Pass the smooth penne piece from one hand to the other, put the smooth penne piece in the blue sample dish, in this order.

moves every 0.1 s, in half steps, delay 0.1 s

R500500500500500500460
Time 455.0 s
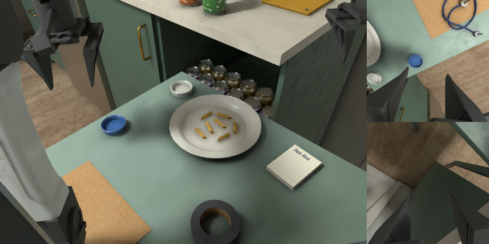C543 R590589385499600501400499496075 L440577360499600502400499494075

R488500493502500501460
R468500483504498501460
R447500464506498502481
R426498445508498503500
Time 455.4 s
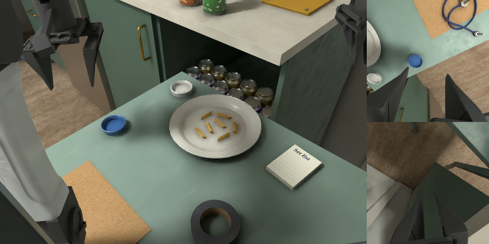C543 R587589384499600500400499495022 L440577360499600502400499494075

R416500425508498503500
R408502409508498503500
R403504403508498503500
R397506405509498502500
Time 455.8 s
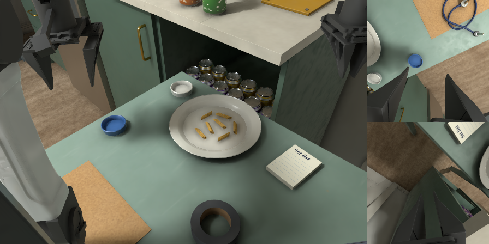C543 R575589371498600502401498489022 L440577360499600502400499494075

R391510416509498502500
R379516427509500502500
R371520448509500502500
R360520472512500504500
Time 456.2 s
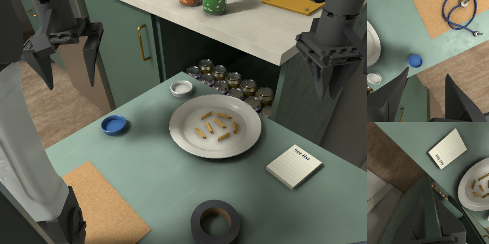C543 R560590358497600503402498483022 L440577360499600502400499494075

R352524499512502504500
R345526524512502504500
R349532542510502503500
R357536551507500501500
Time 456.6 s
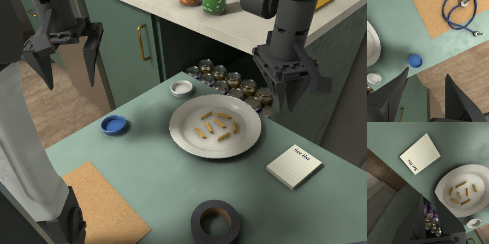C543 R539593354496600506403497478022 L440577360499600502400499494075

R372542555506498499500
R388546553504498498500
R410548544502498497500
R429548536
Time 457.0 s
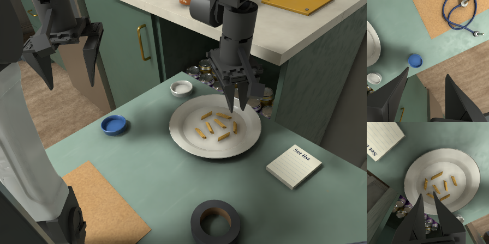C543 R515600363493599510403496475022 L440577360499600502400499494075

R448544528501502498500
R462536523
R475526516503502500500
hold
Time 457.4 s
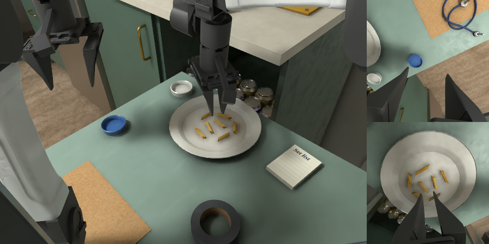C543 R507605367493599510403496474022 L440577360499600502400499494075

hold
R496504505
hold
R492506504
R484510501
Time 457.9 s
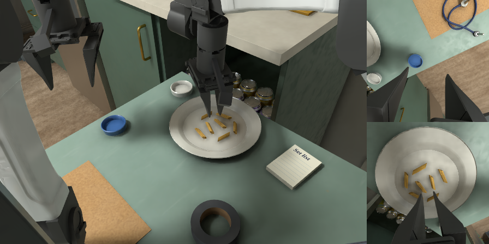C543 R505607368493599511403496474022 L440577360499600502400499494075

R478520498
R477534497
R482542501504502498500
R488542503
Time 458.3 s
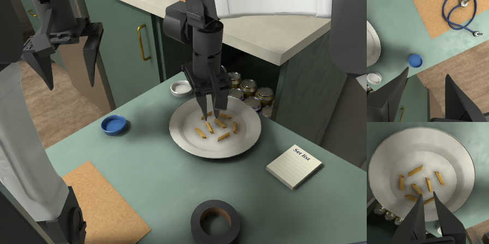C543 R503610367494599510404497474022 L440577360499600502400499494075

R492536507
R493528509
R494520511
R495512509502502501500
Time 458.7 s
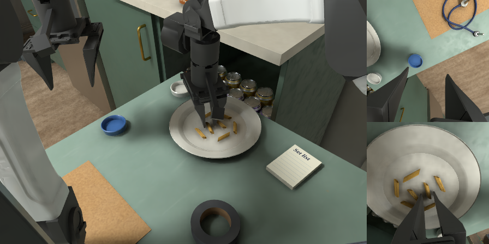C543 R502614367495599511404498474022 L440577360499600502400499494075

hold
R496506505502502501497
hold
R495506504502502501497
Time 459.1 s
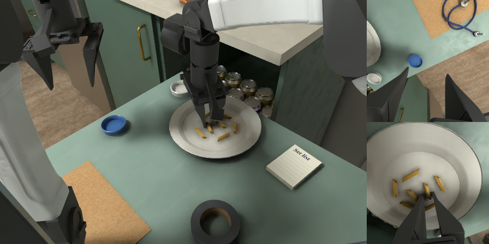C543 R502615368494599511403498474019 L440577360499600502400499494075

hold
R495506504502502501497
hold
R494506505500502503497
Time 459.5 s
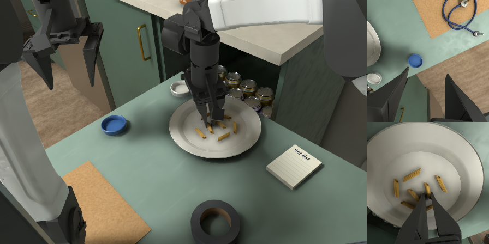C543 R502615368495599511403498474014 L440577360499600502400499494075

hold
R492506504500502503497
hold
hold
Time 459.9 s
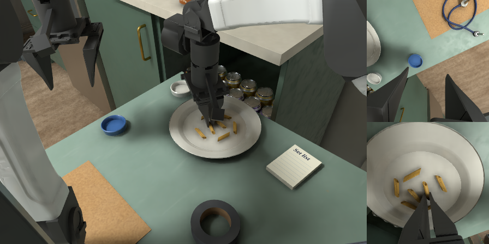C543 R503615368495599511403498474008 L440577360499600502400499494075

hold
R494486501499502504500 L525500507507498488460
R494468501497504510500 L549502515514496475460
R487452500494506524500 L571506522521492460460
R480440497492508537500 L588508527524492450476
R468438496490510545500 L597512532524490446500
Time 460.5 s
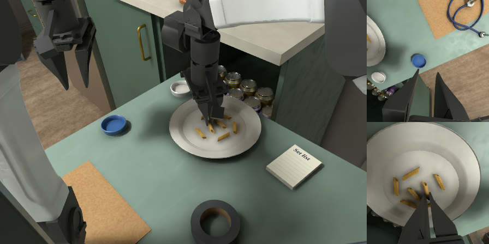C543 R502612368492599511403496475007 L443578360505600505400505494029

R454440497490510553500 L604512535527492442500
R440442499490510558500 L606514536528490441500
R432444503491510561500 L605514538530490442500
R423446501490508563500 L602516541531490440500
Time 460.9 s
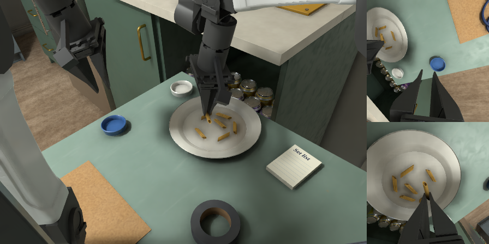C543 R501605368477597509404479479007 L454580361525596512404526492022

R416448504490508563500 L598516543532490442500
R412450506491508564500 L591516542531492443500
R413450508491510564500 L584514542530492448500
R420452509492508559500 L569510541527494455500
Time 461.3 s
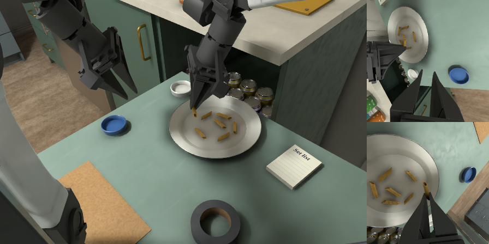C543 R492599368452588506413453486007 L468586363549584523415552491022

R426452511493508555500 L556504538524494463500
R437456510495506546500 L542500535
R451462508496504538500 L528500529516496482500
R465468506
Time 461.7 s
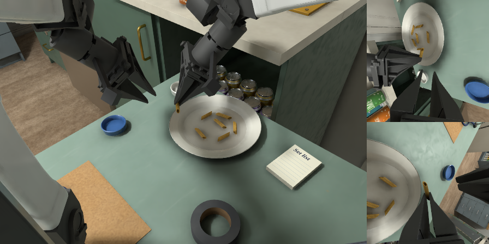C543 R485596368436576505424436491007 L476589365561573530425566493022

L511496516
hold
hold
R491494505495500504500
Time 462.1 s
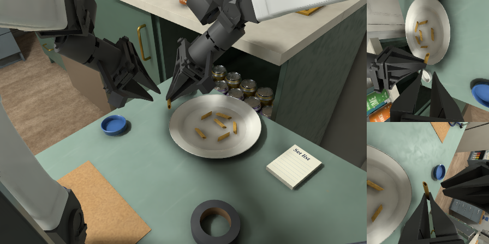C543 R480593369427568505431428493007 L478590368564569534428569496022

R489498511491500498500
R481496515487500497500
R481498508482498494500
R481494498
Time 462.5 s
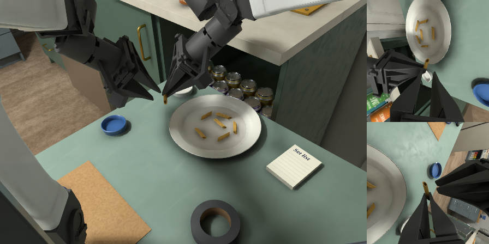C543 R478592371426567505433427493007 L478590368564568535428570496022

R483492489485498493500
R487492487488500493500
R489494491
R492496494492502494500
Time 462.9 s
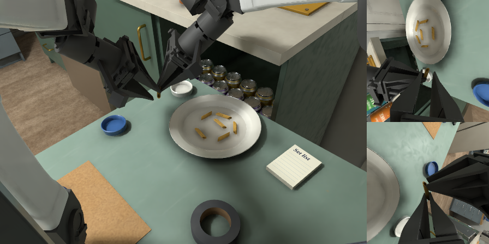C543 R474590373427568502432427495007 L478590368564568535428570496022

R497500498
R500504497
hold
hold
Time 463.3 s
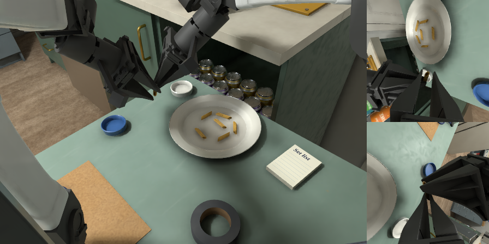C543 R473589373427569501431428496007 L478590368564568535428570496022

R502506497 L502492504501500498500
L498488509
hold
L499490507
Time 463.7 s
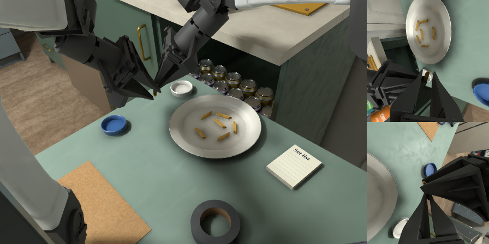C543 R473589373428569500431428497007 L478590368564568535428570496022

hold
hold
hold
L502498497498500499497
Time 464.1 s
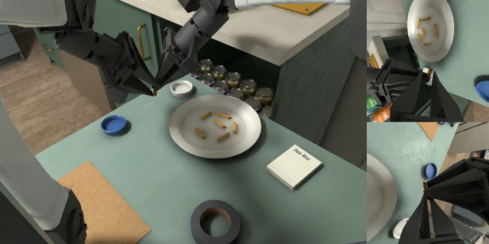C543 R473589373428569500431428497007 L478588370564568536428570497022

hold
L501498496498500499497
hold
L501498496498500499497
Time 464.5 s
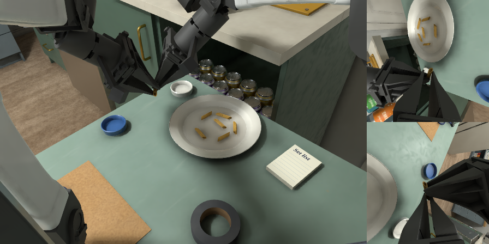C543 R473589373428569500431428497007 L478588370564568536428570497016

hold
L502498497498502499497
hold
L502498497500502497497
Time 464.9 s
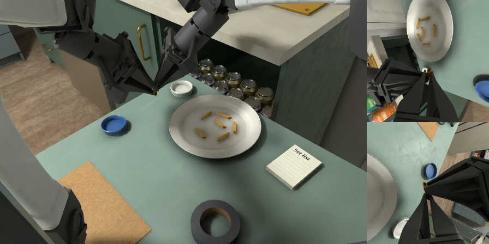C543 R473589373428569500431428497008 L478588370564568536428569496010

hold
hold
R501506498500500497510
hold
hold
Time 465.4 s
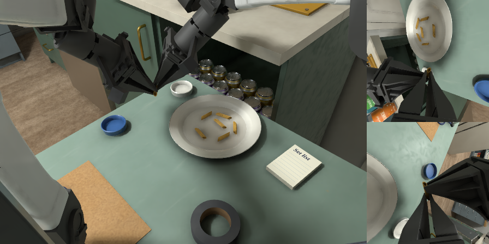C543 R473589373428569500431428497008 L478589370563569536428569496007

R500504500 L504496498500502497505
R500502500498500499509
R506486502499500502500 L506496499500502497497
R515468504501498506500
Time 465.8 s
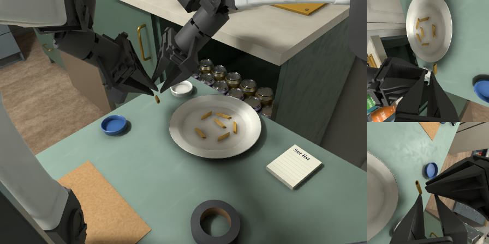C543 R473589373429570501430429497027 L478589370563569536428569496012

R528454506
R542442505 L500496500
R562446505499496502500 L485498503499500507500
R576452500 L465502506501500518500
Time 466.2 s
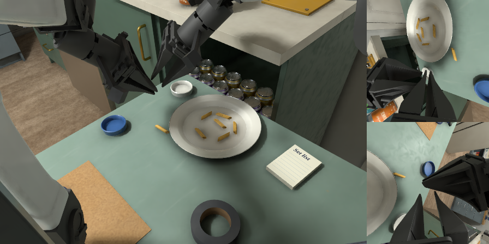C543 R476584375427569502431427497027 L478588370563569536428569496006

R580462491497494498500 L448510505499502534500
R575472485 L433522501495502546500
R559480482 L422534496493504555500
R543486483 L416542491489504560500
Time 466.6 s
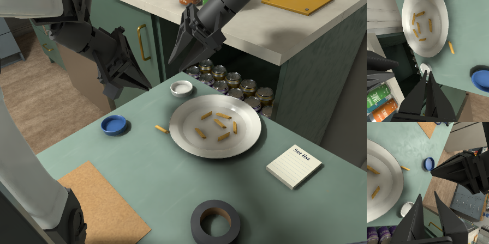C543 R486578376427569503431427497027 L473588372557573537422562497006

R527492485 L411550487490504563500
R515494487 L409554488488504564500
L412560490490504565500
L416562494492504562500
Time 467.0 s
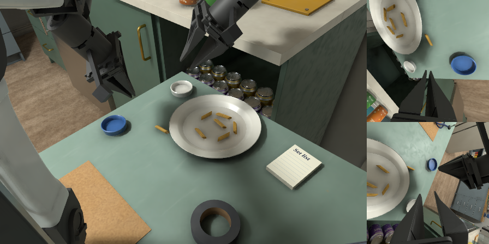C543 R491576375428569501431428497027 L465592372540585535410544497006

L426560498495502559500
L439554501497502553500
L454542507500500543500
L467532510501498531500
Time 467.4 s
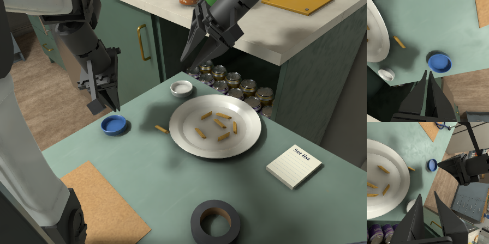C543 R492576375428569501431428497027 L455601371517594530402518497006

L477520510503498522500
hold
hold
hold
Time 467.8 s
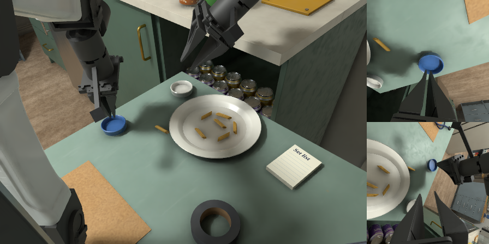C543 R492576375428569501431428497027 L451605371502596529400503497006

R485504491510490493496 L494478505504500488516
R466510489523482487500 L494452505507502475500
R454522487533476480500 L492434507509502462500
R459540484538472474500 L496428505509504452500
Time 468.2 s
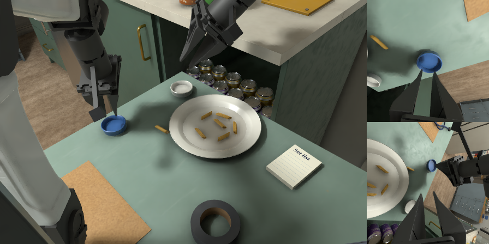C543 R489575374428569501431428492023 L449604372503595531400505495022

R471552485540472468500 L497434500505506448500
R477558487541472466500 L497438500504506445500
R480564490541472466500 L496438502504508445500
R481566493543472467500 L498442503504508445500
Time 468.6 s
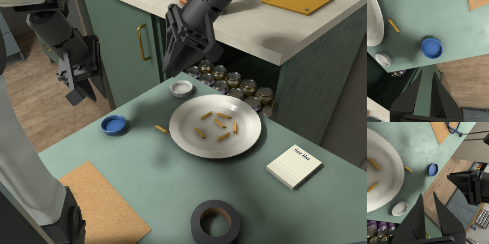C543 R482579371433575503427437473023 L445595374518591536403522494022

R482566497543470467500 L499448502505508451500
R484564501544470469500 L501452498504508455500
R484560505546470470500 L507462498504508462500
R482560507548470471500 L510470497503506470500
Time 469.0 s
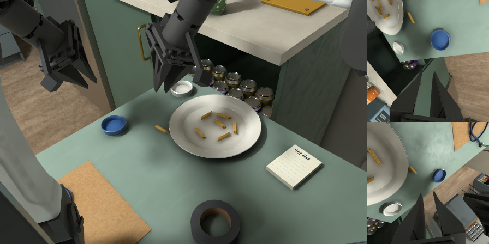C543 R477587368443582509426453453023 L442587377537584540410543495022

R483560509549472472500 L512478497
R487558510546472473500
R489556511544474476500
R491554511537476478500
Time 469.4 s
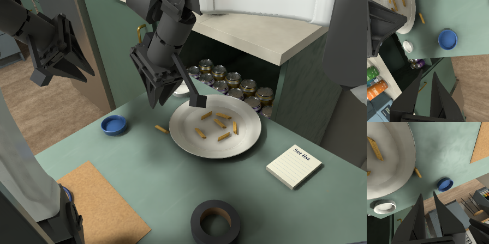C543 R473596367453586519430476433023 L442583377549578540416554497022

R493546512529482482500
R492538514523488487500
R492530514
R491526511
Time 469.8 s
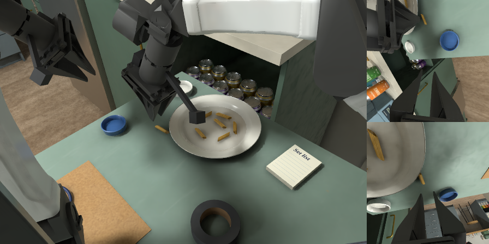C543 R472604366459588526436493424023 L442582377550577540417555497022

R493522509507500501500
hold
hold
hold
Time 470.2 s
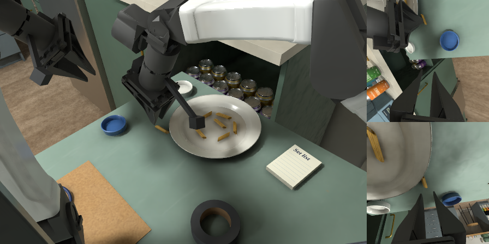C543 R471607367461587528436496423023 L442582376550577540417555497022

R491502508504500505493
R494506508501500506500
R495514506497502500500
R496520502492502497500
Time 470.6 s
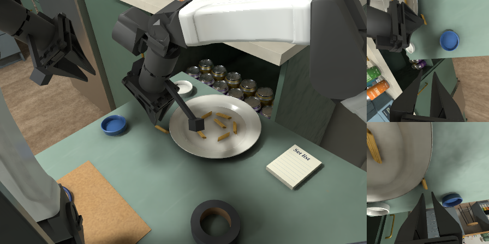C543 R471608368460587529436496423016 L442582377550577540417555497022

R497524500492502491500
R506532495488502486500
R513530490488502483500
R516524489488500486500
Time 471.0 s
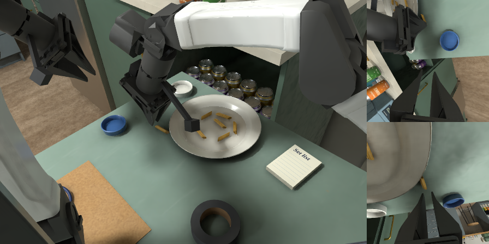C543 R469610369461587528435495424016 L442582377550577540417555497022

R517518488490500487500
hold
hold
hold
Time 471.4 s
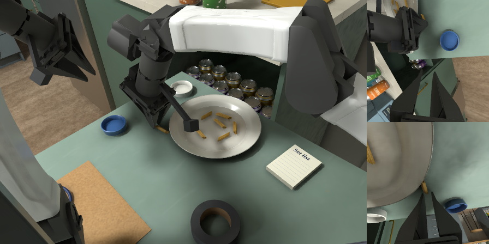C543 R470612369464590526435496424016 L442582377550577540417555497022

R513508490495500494500
R515510487493500492500
R515512487
R513514487
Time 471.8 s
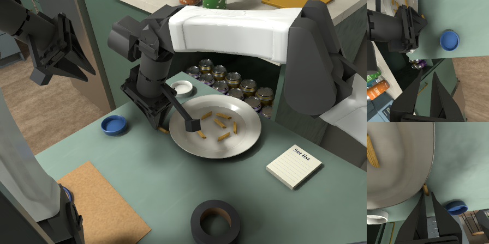C543 R471613368467591524435497424016 L442582377550577540417555497022

R510512490494502495500
R506508492495502496500
hold
hold
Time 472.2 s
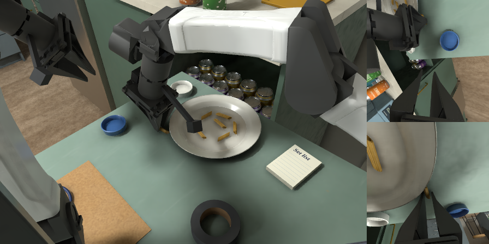C543 R472614367468592523435497424016 L442582377550577540417555497022

R506506492495502496497
R506506492495500496496
hold
R505506494497500498497
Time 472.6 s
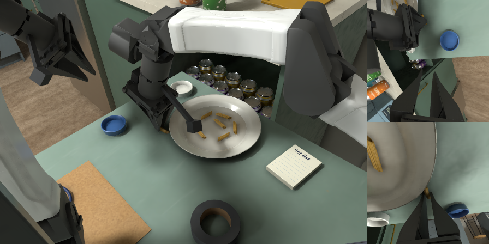C543 R472614367469592523435497424012 L442582377550577540417555497022

hold
hold
R504506495497500498497
hold
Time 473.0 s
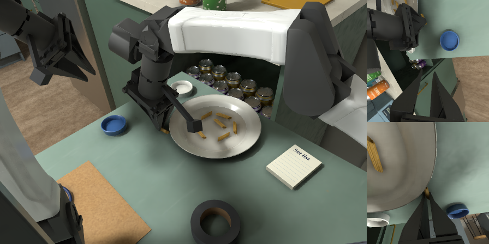C543 R472614367469592523435497424008 L442582377550577540417555497022

hold
R504506495497500498503
R500500500500500500500 L500500500500500500500
hold
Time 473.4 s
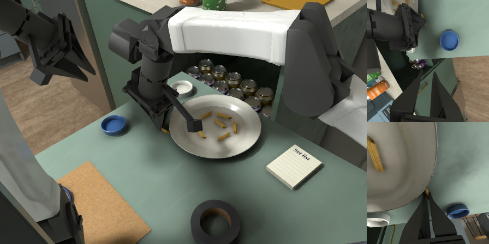C543 R472614367469592523435497424007 L442582377550577540417555497022

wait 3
L500500500500500500497
hold
R497494500500500503500 L504500501501500498500
R489478504503500510500 L514496505502496494500
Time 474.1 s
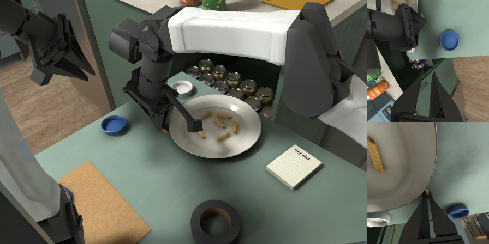C543 R472614367469592523435497424007 L442582377550577540417555497019

R482462507503504520500 L525496507504494488500
R477452507497508533500 L535492510505490484500
R473448509493512545500 L543492510506490479500
R469450511487516553500 L549494512507490475500
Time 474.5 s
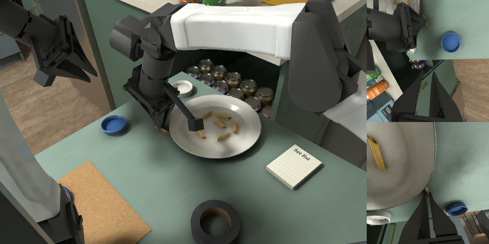C543 R473611367466591524434495425007 L444583376551576540418558496019

R462450513483516558500 L550496514508490473500
R456448514481516561500 L551500516509490472500
R455444516480514563500 L549500518509490472500
R457442517478514561500 L547500521509490472500
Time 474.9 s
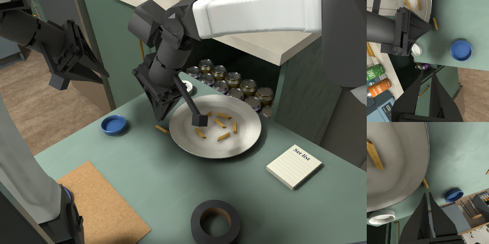C543 R473606369451585521431477431007 L451584376557570543425566493019

R457440520476514560500 L544498521509490472500
R460438522473514558500 L543498523511490473500
R465438526472516556500 L540498521511490473500
R470440525468516554500 L537498521511490476500
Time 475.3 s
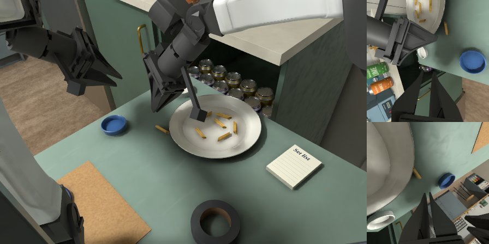C543 R470602372434573518434455441007 L458586376563562546434574490019

R472446526465516552500 L534498521510492477500
R472458526462516549500 L530496520510492480500
R474464528460516545500 L527494518509494482500
R475468529460516542500 L522492514509496485500
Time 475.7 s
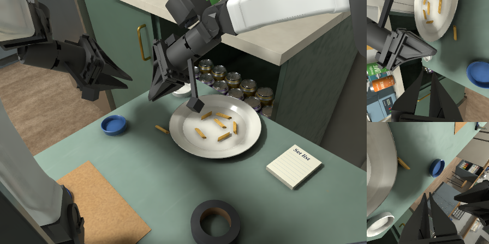C543 R469597377422560515440434455007 L463588377567555549442581489019

R478472528459518539500 L517490513508496486500
R482470527462516536500 L511490511
R484472523467516533500 L510492510
R487474520474512528500 L508496509504498495500
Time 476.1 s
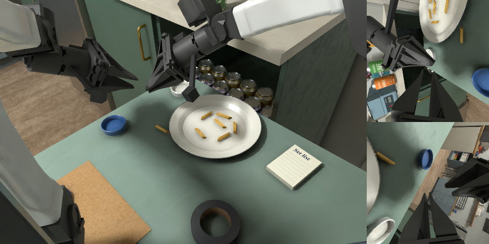C543 R467595382414549513449418473007 L465588378569550552447584489019

R489478514480508523500 L507500508501498498500
L504500505501498498500
L502500504
R496492499495500506500
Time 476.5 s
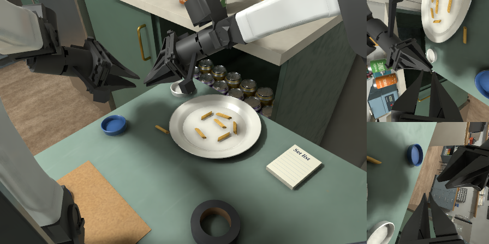C543 R466592385410541514457411485007 L466588379569549553448585490019

hold
R499500494501498498508 L492496504501500506505
R501500486513492487500 L469492501499504514500
R506500476522486474500 L441486498495510526500
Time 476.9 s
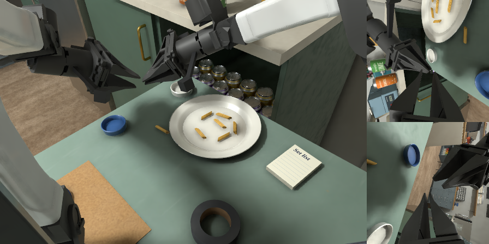C543 R466591385409540514459410486012 L466588379569549553448585490024

R512502469533482464500 L413484488491518538500
R517508462536478457500 L400488473487524543500
R525520458537478453500 L405496457481528544500
R529532459536478447500 L420506443479528537500
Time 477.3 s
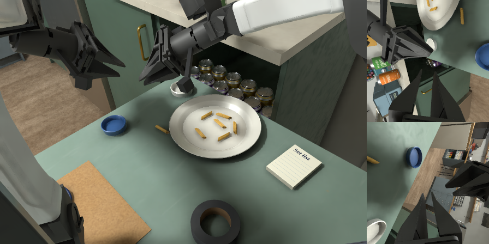C543 R465589382411545512454415475015 L457583384565554554439579494024

R532546459536478444500 L441512442480524530500
R533552460534478443500 L459512448481518521500
R534556463534480443500
R536560467532480442500
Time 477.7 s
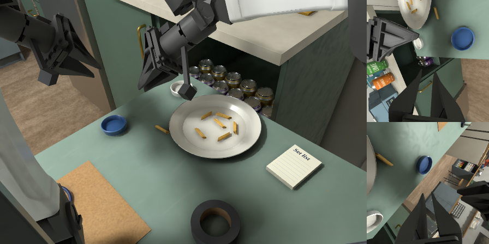C543 R465590375421561512442434453015 L444582380558568544425566497024

R536558473532480442500 L496508482494506505500
R536558480532480442500
R537560485532480442500
R539562489532480442500
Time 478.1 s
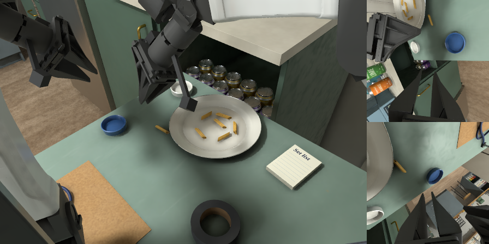C543 R466595370433573515435453440015 L443583377558571540423564497024

R539562495530480442500
R540558498527482445500
R538556499524484450500
R538554499516488457500
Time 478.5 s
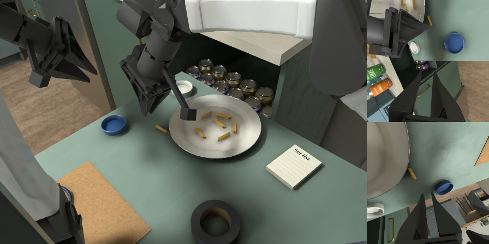C543 R467602368449583521434477429015 L443583377558572539423564497024

R534554501508492466500
R529550502502496474500
R523540500
R516528499
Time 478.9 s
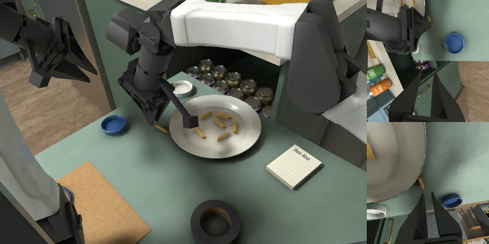C543 R470610368464590525435495424015 L443583377558572539423564497024

hold
R507512501
hold
R504506501501500496500
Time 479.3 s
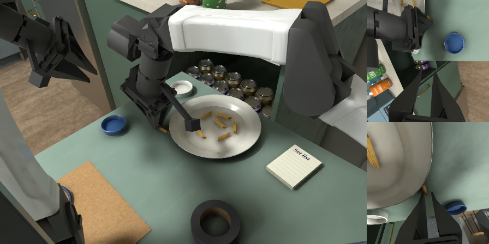C543 R471613368467591524435496424015 L443583377558572539423564497024

hold
hold
R507506501
hold
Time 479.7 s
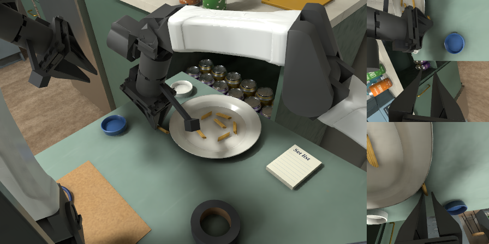C543 R471613368467591524435497424015 L443583377558572539423564497024

hold
R510508503499500494500
R513510503
R514512501498500493500
R514512498
R511510499499500494500
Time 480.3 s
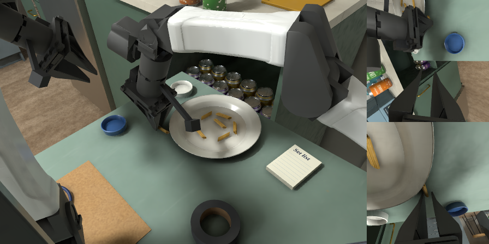C543 R472613368468592524435497424015 L443583377558572539423564497024

R508508499
hold
hold
R507506501501500496497
hold
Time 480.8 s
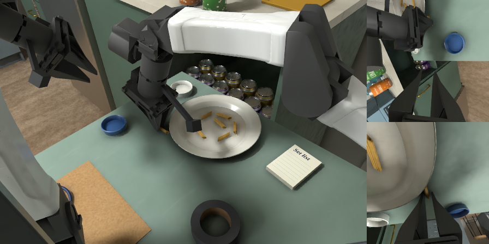C543 R472614368469592523435497424015 L443583377558572539423564497024

R507506501501500496497
hold
R506506502500500497497
hold
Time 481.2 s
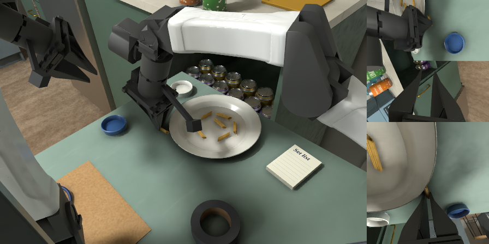C543 R472614368469592523435497424006 L443583377558572539423564497024

hold
R492484501502500507500 L508498503501498498497
R479466504504502518503 L522496507504494495500
R475452506498506532500 L531494509505492491500
R469442511493512545500 L539492512506490489500
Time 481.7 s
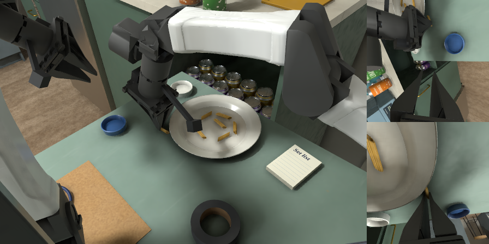C543 R472614368469592523435497424006 L443583377558572539423564497021

R465442513488516554500 L542492515507490485500
R461444515485520559500 L545492514505488484500
R458444515481520561500 L549494512506488482500
R458440518480520563500 L553498513506488479500
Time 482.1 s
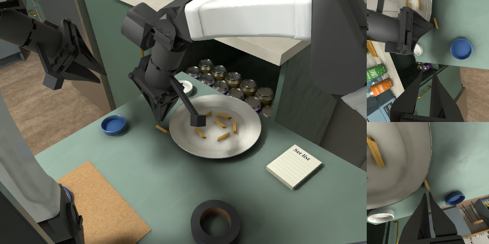C543 R473608369458588523432486428007 L449583376559569541426567495021

R460438522477518563500 L553500516506486479500
R462436523474518560500 L551504519507486481500
R464434527472518559500 L547502521509486482500
R466436527469518557500 L543502520509488482500
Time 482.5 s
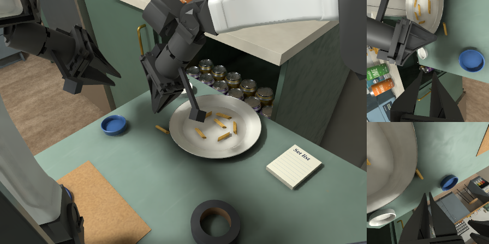C543 R471602372439576520431460440007 L457585376563564544432573491021

R470444530464518553500 L538502519509490485500
R471454528462520549500 L534500518508490486500
R474460530459520547500 L528498519507492488500
R477466530457520543500 L521496519507492488500
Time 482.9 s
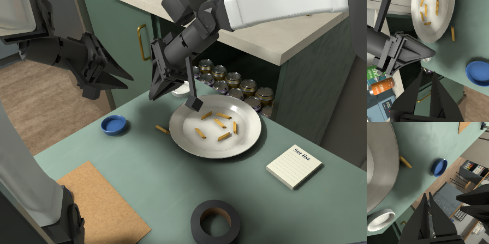C543 R469597377425564517437438454007 L463587376565559548438578489021

R480470530458520538500 L515496517
R480474525462518533500 L509496515
R485478519468516528500 L506498512505496496500
R486480515476512522500 L504500511
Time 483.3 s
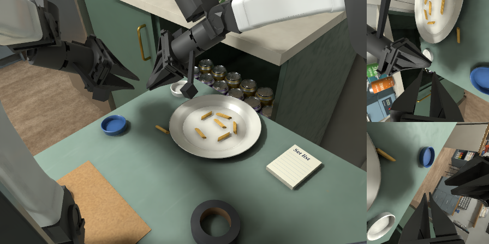C543 R468594382418555515443423471007 L466588378566556550441580488021

L504500505503498500500
R489488504
R492492501494500508500
hold
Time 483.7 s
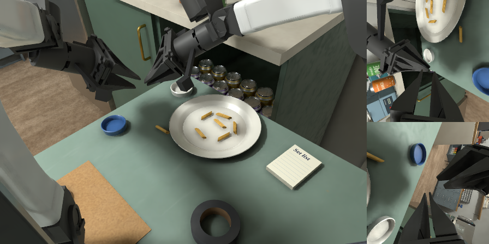C543 R467592385414549515449415483007 L466588379566555552442580489021

R496496499
hold
R497496498502498501509 L496498502
R501496488509494492500 L480494500498502506500
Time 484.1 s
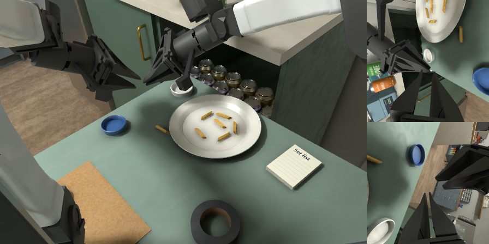C543 R466592385413548515450415484007 L466588379566555552442581489021

R506498476519486479500 L462486496499508512500
R514500468529482469500 L439482491495514519500
R519506459533478460500 L422486480492518527500
R526516457536476457500 L415492470488522529500
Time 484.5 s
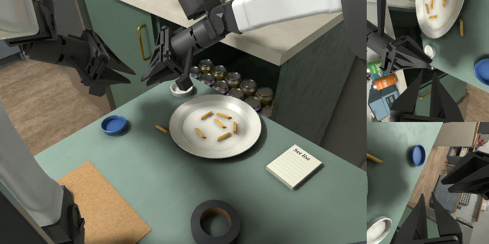C543 R465590382414550514448417477016 L462586381564556553439578491021

R529526459535476454500 L418498459485524529500
R532538462534476450500 L426504455485524526500
R534548463532476449500 L439506455486522522500
R536552467533478447500 L454506462487518517500
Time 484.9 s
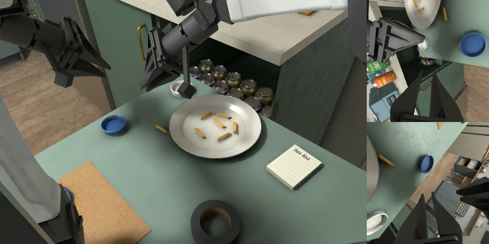C543 R466591376422562513439432459016 L448583381559565548428569495021

R538560467532478446500 L469504468489514511500
R539560472532478446500 L481504475491510508500
R536556480532478446500
R533556487530478448500
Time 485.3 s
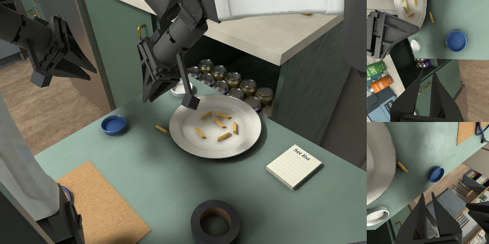C543 R468595370435574515433453443016 L442583378558570542424564497021

R532556492529478446500
R532556494529478446500
R534556496526480447500
R535556497521482453500
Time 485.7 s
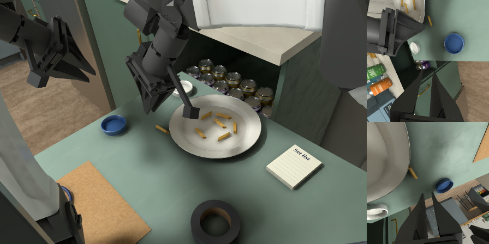C543 R468601368447582520432472432016 L442583376558571540423564497021

R535556497515486458500
R532554497
R526550500504496475500
R522540502501498483500
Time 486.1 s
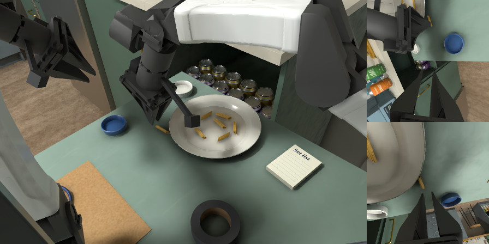C543 R470608367461589524435492425016 L442583376558571540423564497021

R513532503
hold
hold
hold
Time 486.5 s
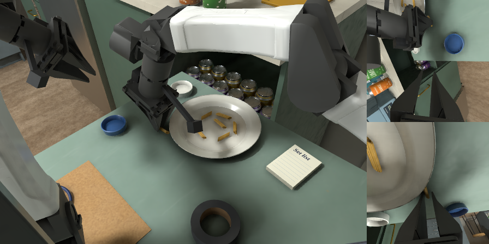C543 R472614367468592524435497424016 L442583376558571540423564497021

R508508503501500496496
R508510506501500496493
hold
hold
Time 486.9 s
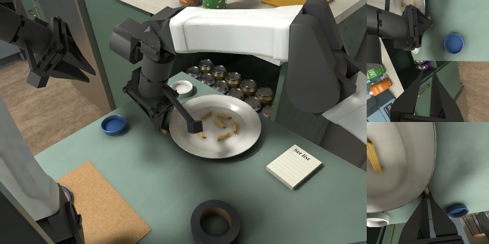C543 R472614367468592524435497424008 L442583376558571540423564497021

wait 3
R506506502501498496503
R506506502501498496503
R506506502501500496497
hold
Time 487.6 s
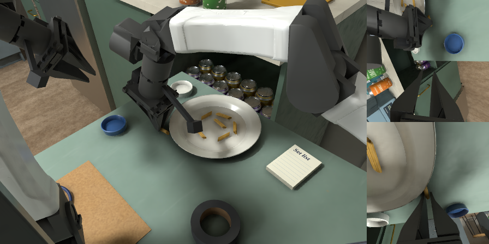C543 R472614367468592524435497424011 L442583376558571540423564497021

hold
hold
hold
hold
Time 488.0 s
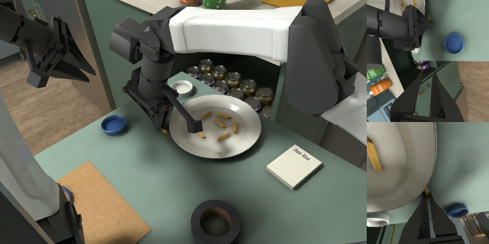C543 R472614368468592524435497424007 L442583376558571540423564497021

hold
R493486502502500507500 L506498502501498498500
R480468503504502518500 L518492506504496495500
R476452504500506530500 L528490506505494491500
R470442510494512544500 L535486510504490488500
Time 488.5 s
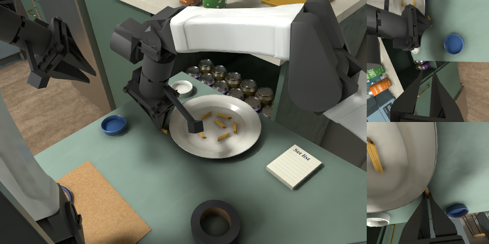C543 R473613367467591524435496424007 L443583376558571540423564497021

R466438514487516553500 L541488512505490484500
R463440515483518558500 L546492515505488484500
R459438514479518560500 L553494516506488482500
R456436514478518561500 L557494518506488482500
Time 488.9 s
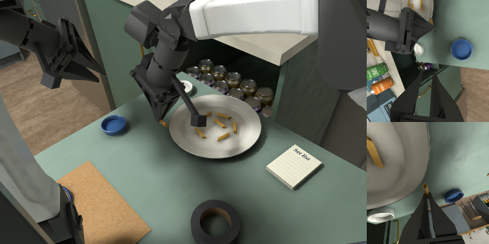C543 R473607369455586523432483429007 L448582376560568542427568495021

R455434519475518562500 L555496520507488481500
R457432520472518559500 L551498522507486481500
R462432523470518558500 L547502521507486481500
R466434524467520556500 L544502521506488482500
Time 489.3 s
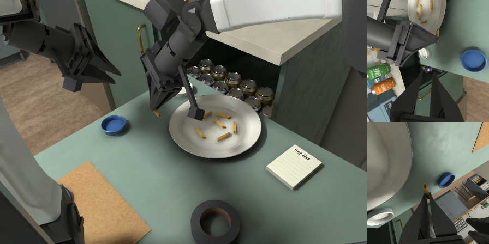C543 R470601372438576520432460439007 L457583376563563544432573492021

R472444526462520552500 L540502523508488483500
R475454529461520548500 L536502523508490486500
R477460533457520545500 L530500520507492488500
R479464534457520543500 L525498520509492489500
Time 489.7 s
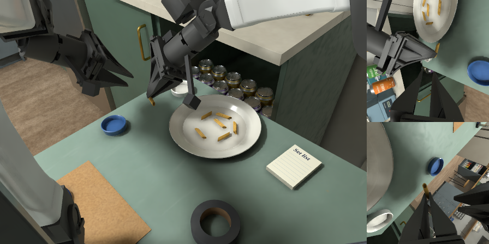C543 R468596376425564517437438454007 L463586377565559548438578489021

R480470533458520538500 L518496516
R482476529462518533500 L513498513
R484478523468516528500 L507498513505496496500
R488480516476512522500 L504500511
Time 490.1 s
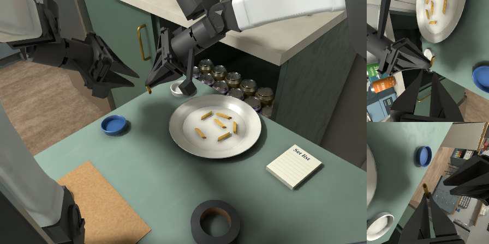C543 R467592383416552515445420475007 L466587378566556551441580489021

L503500510503498500500
hold
R493494499 L501500506500498500500
R494498498496500505500
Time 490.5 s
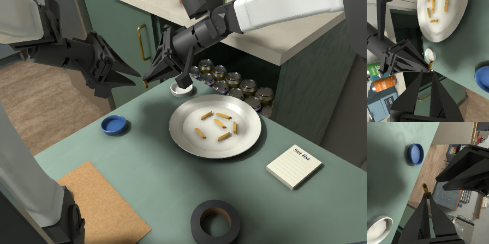C543 R466590384414548515450415483007 L467587379566555552442581489021

hold
hold
L505508504502498501500
L509514505505496504500
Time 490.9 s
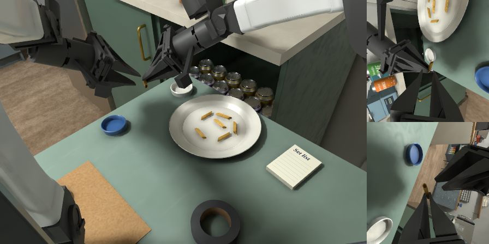C543 R466590384413547515450415484007 L467587379566555552442581489021

L515520504
L517522508506494505500
L516522512
L513522515505494504500
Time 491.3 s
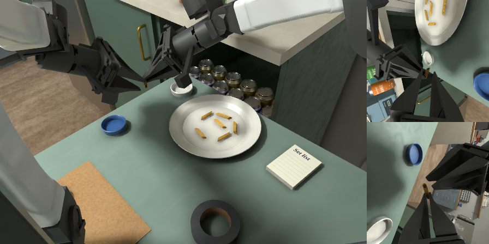C543 R466590384413547515451415484007 L470590378566555552441580489021

L509516517
L507510518
hold
hold
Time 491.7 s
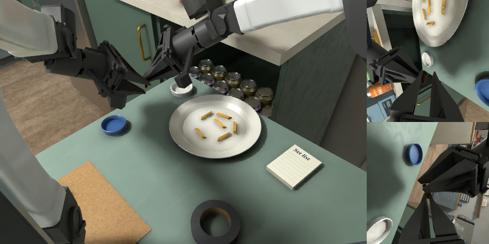C543 R466590384413547515451415484007 L472593379565555553441580489021

hold
L498504506
L498504506500498500491
hold
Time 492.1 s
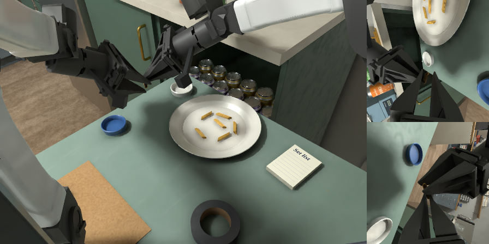C543 R466590384413547515451415484007 L472593380564555554441580490021

hold
L498502503
L498502503500498500497
hold
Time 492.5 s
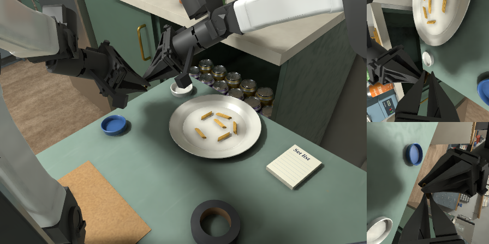C543 R466590384413547515450415484007 L472593380565554554441580490009

hold
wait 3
L499504502499498502503
L499504502499498502503
L498504503499498502497
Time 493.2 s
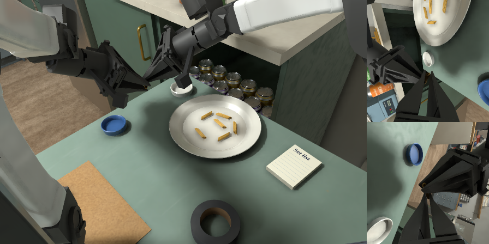C543 R466590384413547515450415484007 L472593380565554554441580490012

hold
L498504503499498502497
hold
hold
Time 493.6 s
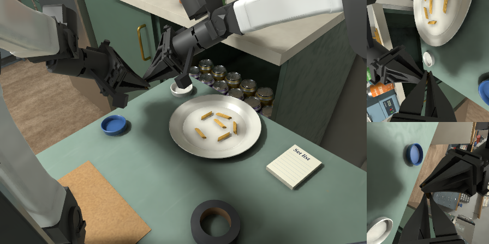C543 R466590384413548515450415484007 L472593380565554554441580490006

R497498498498498503510
hold
L496504502
hold
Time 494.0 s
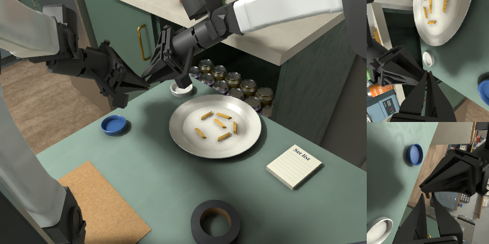C543 R466590384413547515451414485017 L472593380565554554441580490005

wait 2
R502492501499500502509
R510480503500498500500
R524468506
R537460511
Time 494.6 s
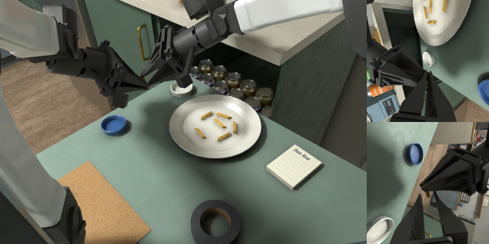C543 R467590385413547515451414485026 L472593380564554554441580490005

R557458514498496499500 L491504498498500506500
R577466514498496496500 L476504494495502516500
R589472508496496495500 L467508487491506528500
R590480498 L462518478485510539500
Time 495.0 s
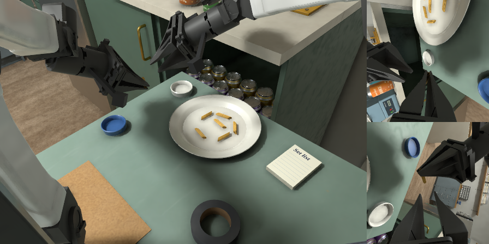C543 R473584389413547517451414485026 L471592381564555554440580490005

R574486489 L458530465479512547500
R557492486 L455536457474514550500
R535496484 L450536454474514553500
L447536451473514555500
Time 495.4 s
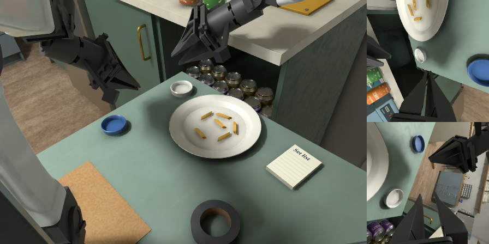C543 R486581389414549516449415486026 L466593380554569549425566490005

L447536451473514555500
L445536453473514555500
L443534456474514556500
R503496492 L442534458474514556500
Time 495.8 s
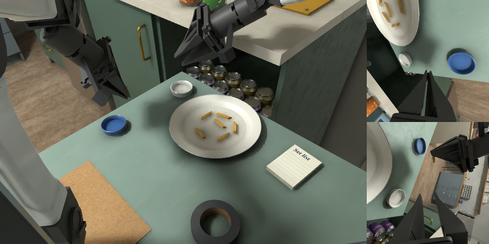C543 R487581389414549515449415486026 L460596376539584539412546490005

L442534460477512556500
L444536464477512556500
L449538468480512553500
L456534476482512547500
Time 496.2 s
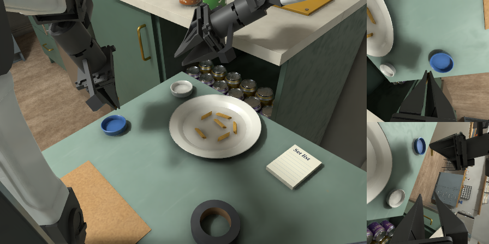C543 R487581389414549515449415485026 L454601371520594528403523492005

L462528483485510539500
L472522491488506531500
L479514494493504522500
hold
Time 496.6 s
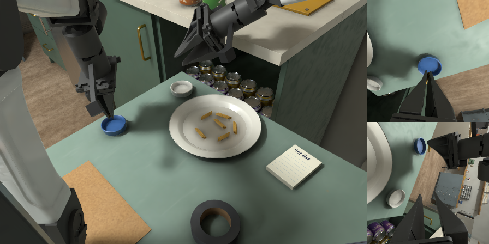C543 R487581389414549515449415485026 L450605369506597522400507496005

hold
hold
hold
hold
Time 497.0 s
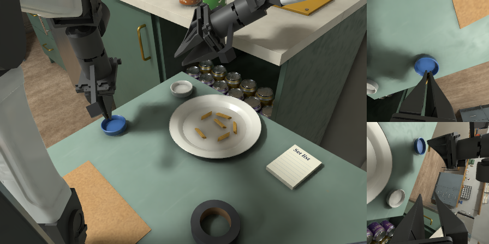C543 R487581389414549515449415485026 L449606369500598521400501496005

L500514503500498503500
L502524507500496503500
L501538508503496502500
L500542510
L499542512
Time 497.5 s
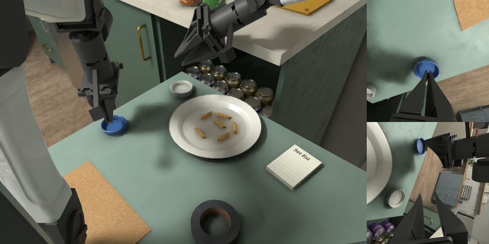C543 R487581389414549515449415485026 L449609369500598519400501495005

L499536512
L500528513
L499520512
L500514510
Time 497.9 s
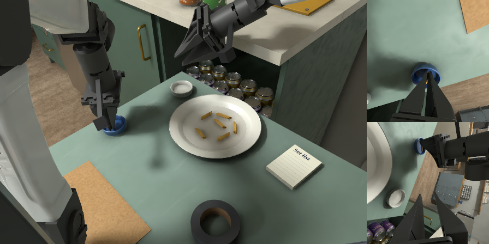C543 R487581389414549515449415485026 L449614369499598520400501495005

hold
hold
hold
hold
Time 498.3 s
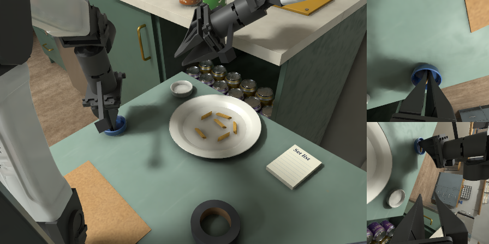C543 R487581389414549515449415485026 L449615369500598521400501495005

L498502503502498501510
L498502503502498501507
hold
hold
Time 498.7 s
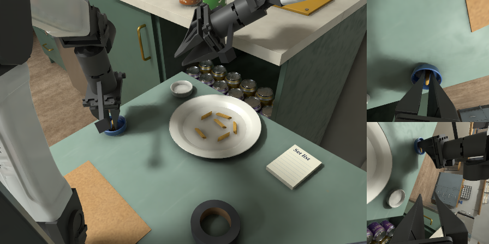C543 R487581389414549515449415485026 L449615370500598522400501495012

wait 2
L498490499499498502500
L495470494498496503500
L494444488
L493418482
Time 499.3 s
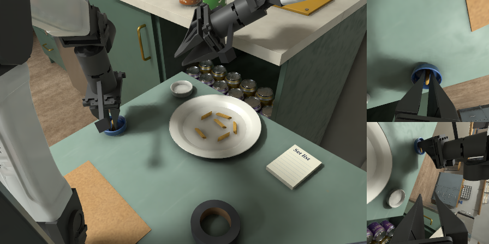C543 R487581389414549515449415485026 L449614370499598522400501495012

L495408471
L498406463
L499420456
L499440456
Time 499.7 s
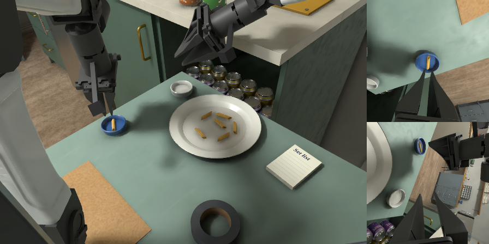C543 R487581389414549515449415485026 L449603371499597525400500494012

L498464460
L498480470
hold
hold
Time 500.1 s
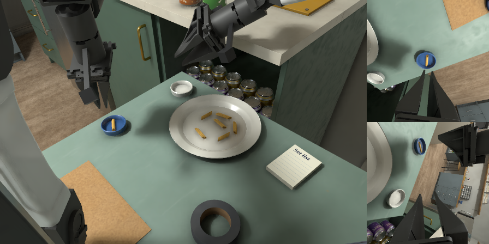C543 R487581389414549515449415485026 L449594366499597523400500494012

hold
hold
hold
hold
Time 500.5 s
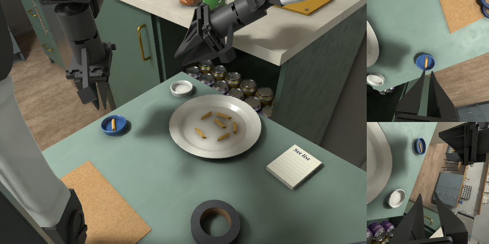C543 R487581389414549515449415485026 L449594365499598521400500494012

hold
hold
hold
hold
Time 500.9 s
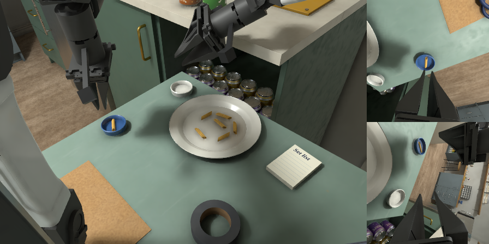C543 R487581389414549515449415485026 L449594365499598521400500494012

hold
hold
hold
hold
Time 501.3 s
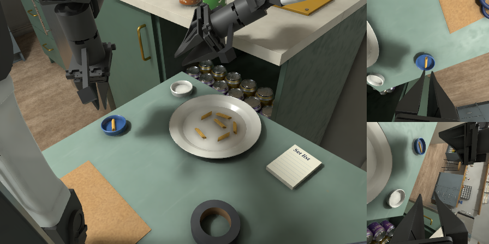C543 R487581389414549515449415485026 L449594365499598521400500494012

done
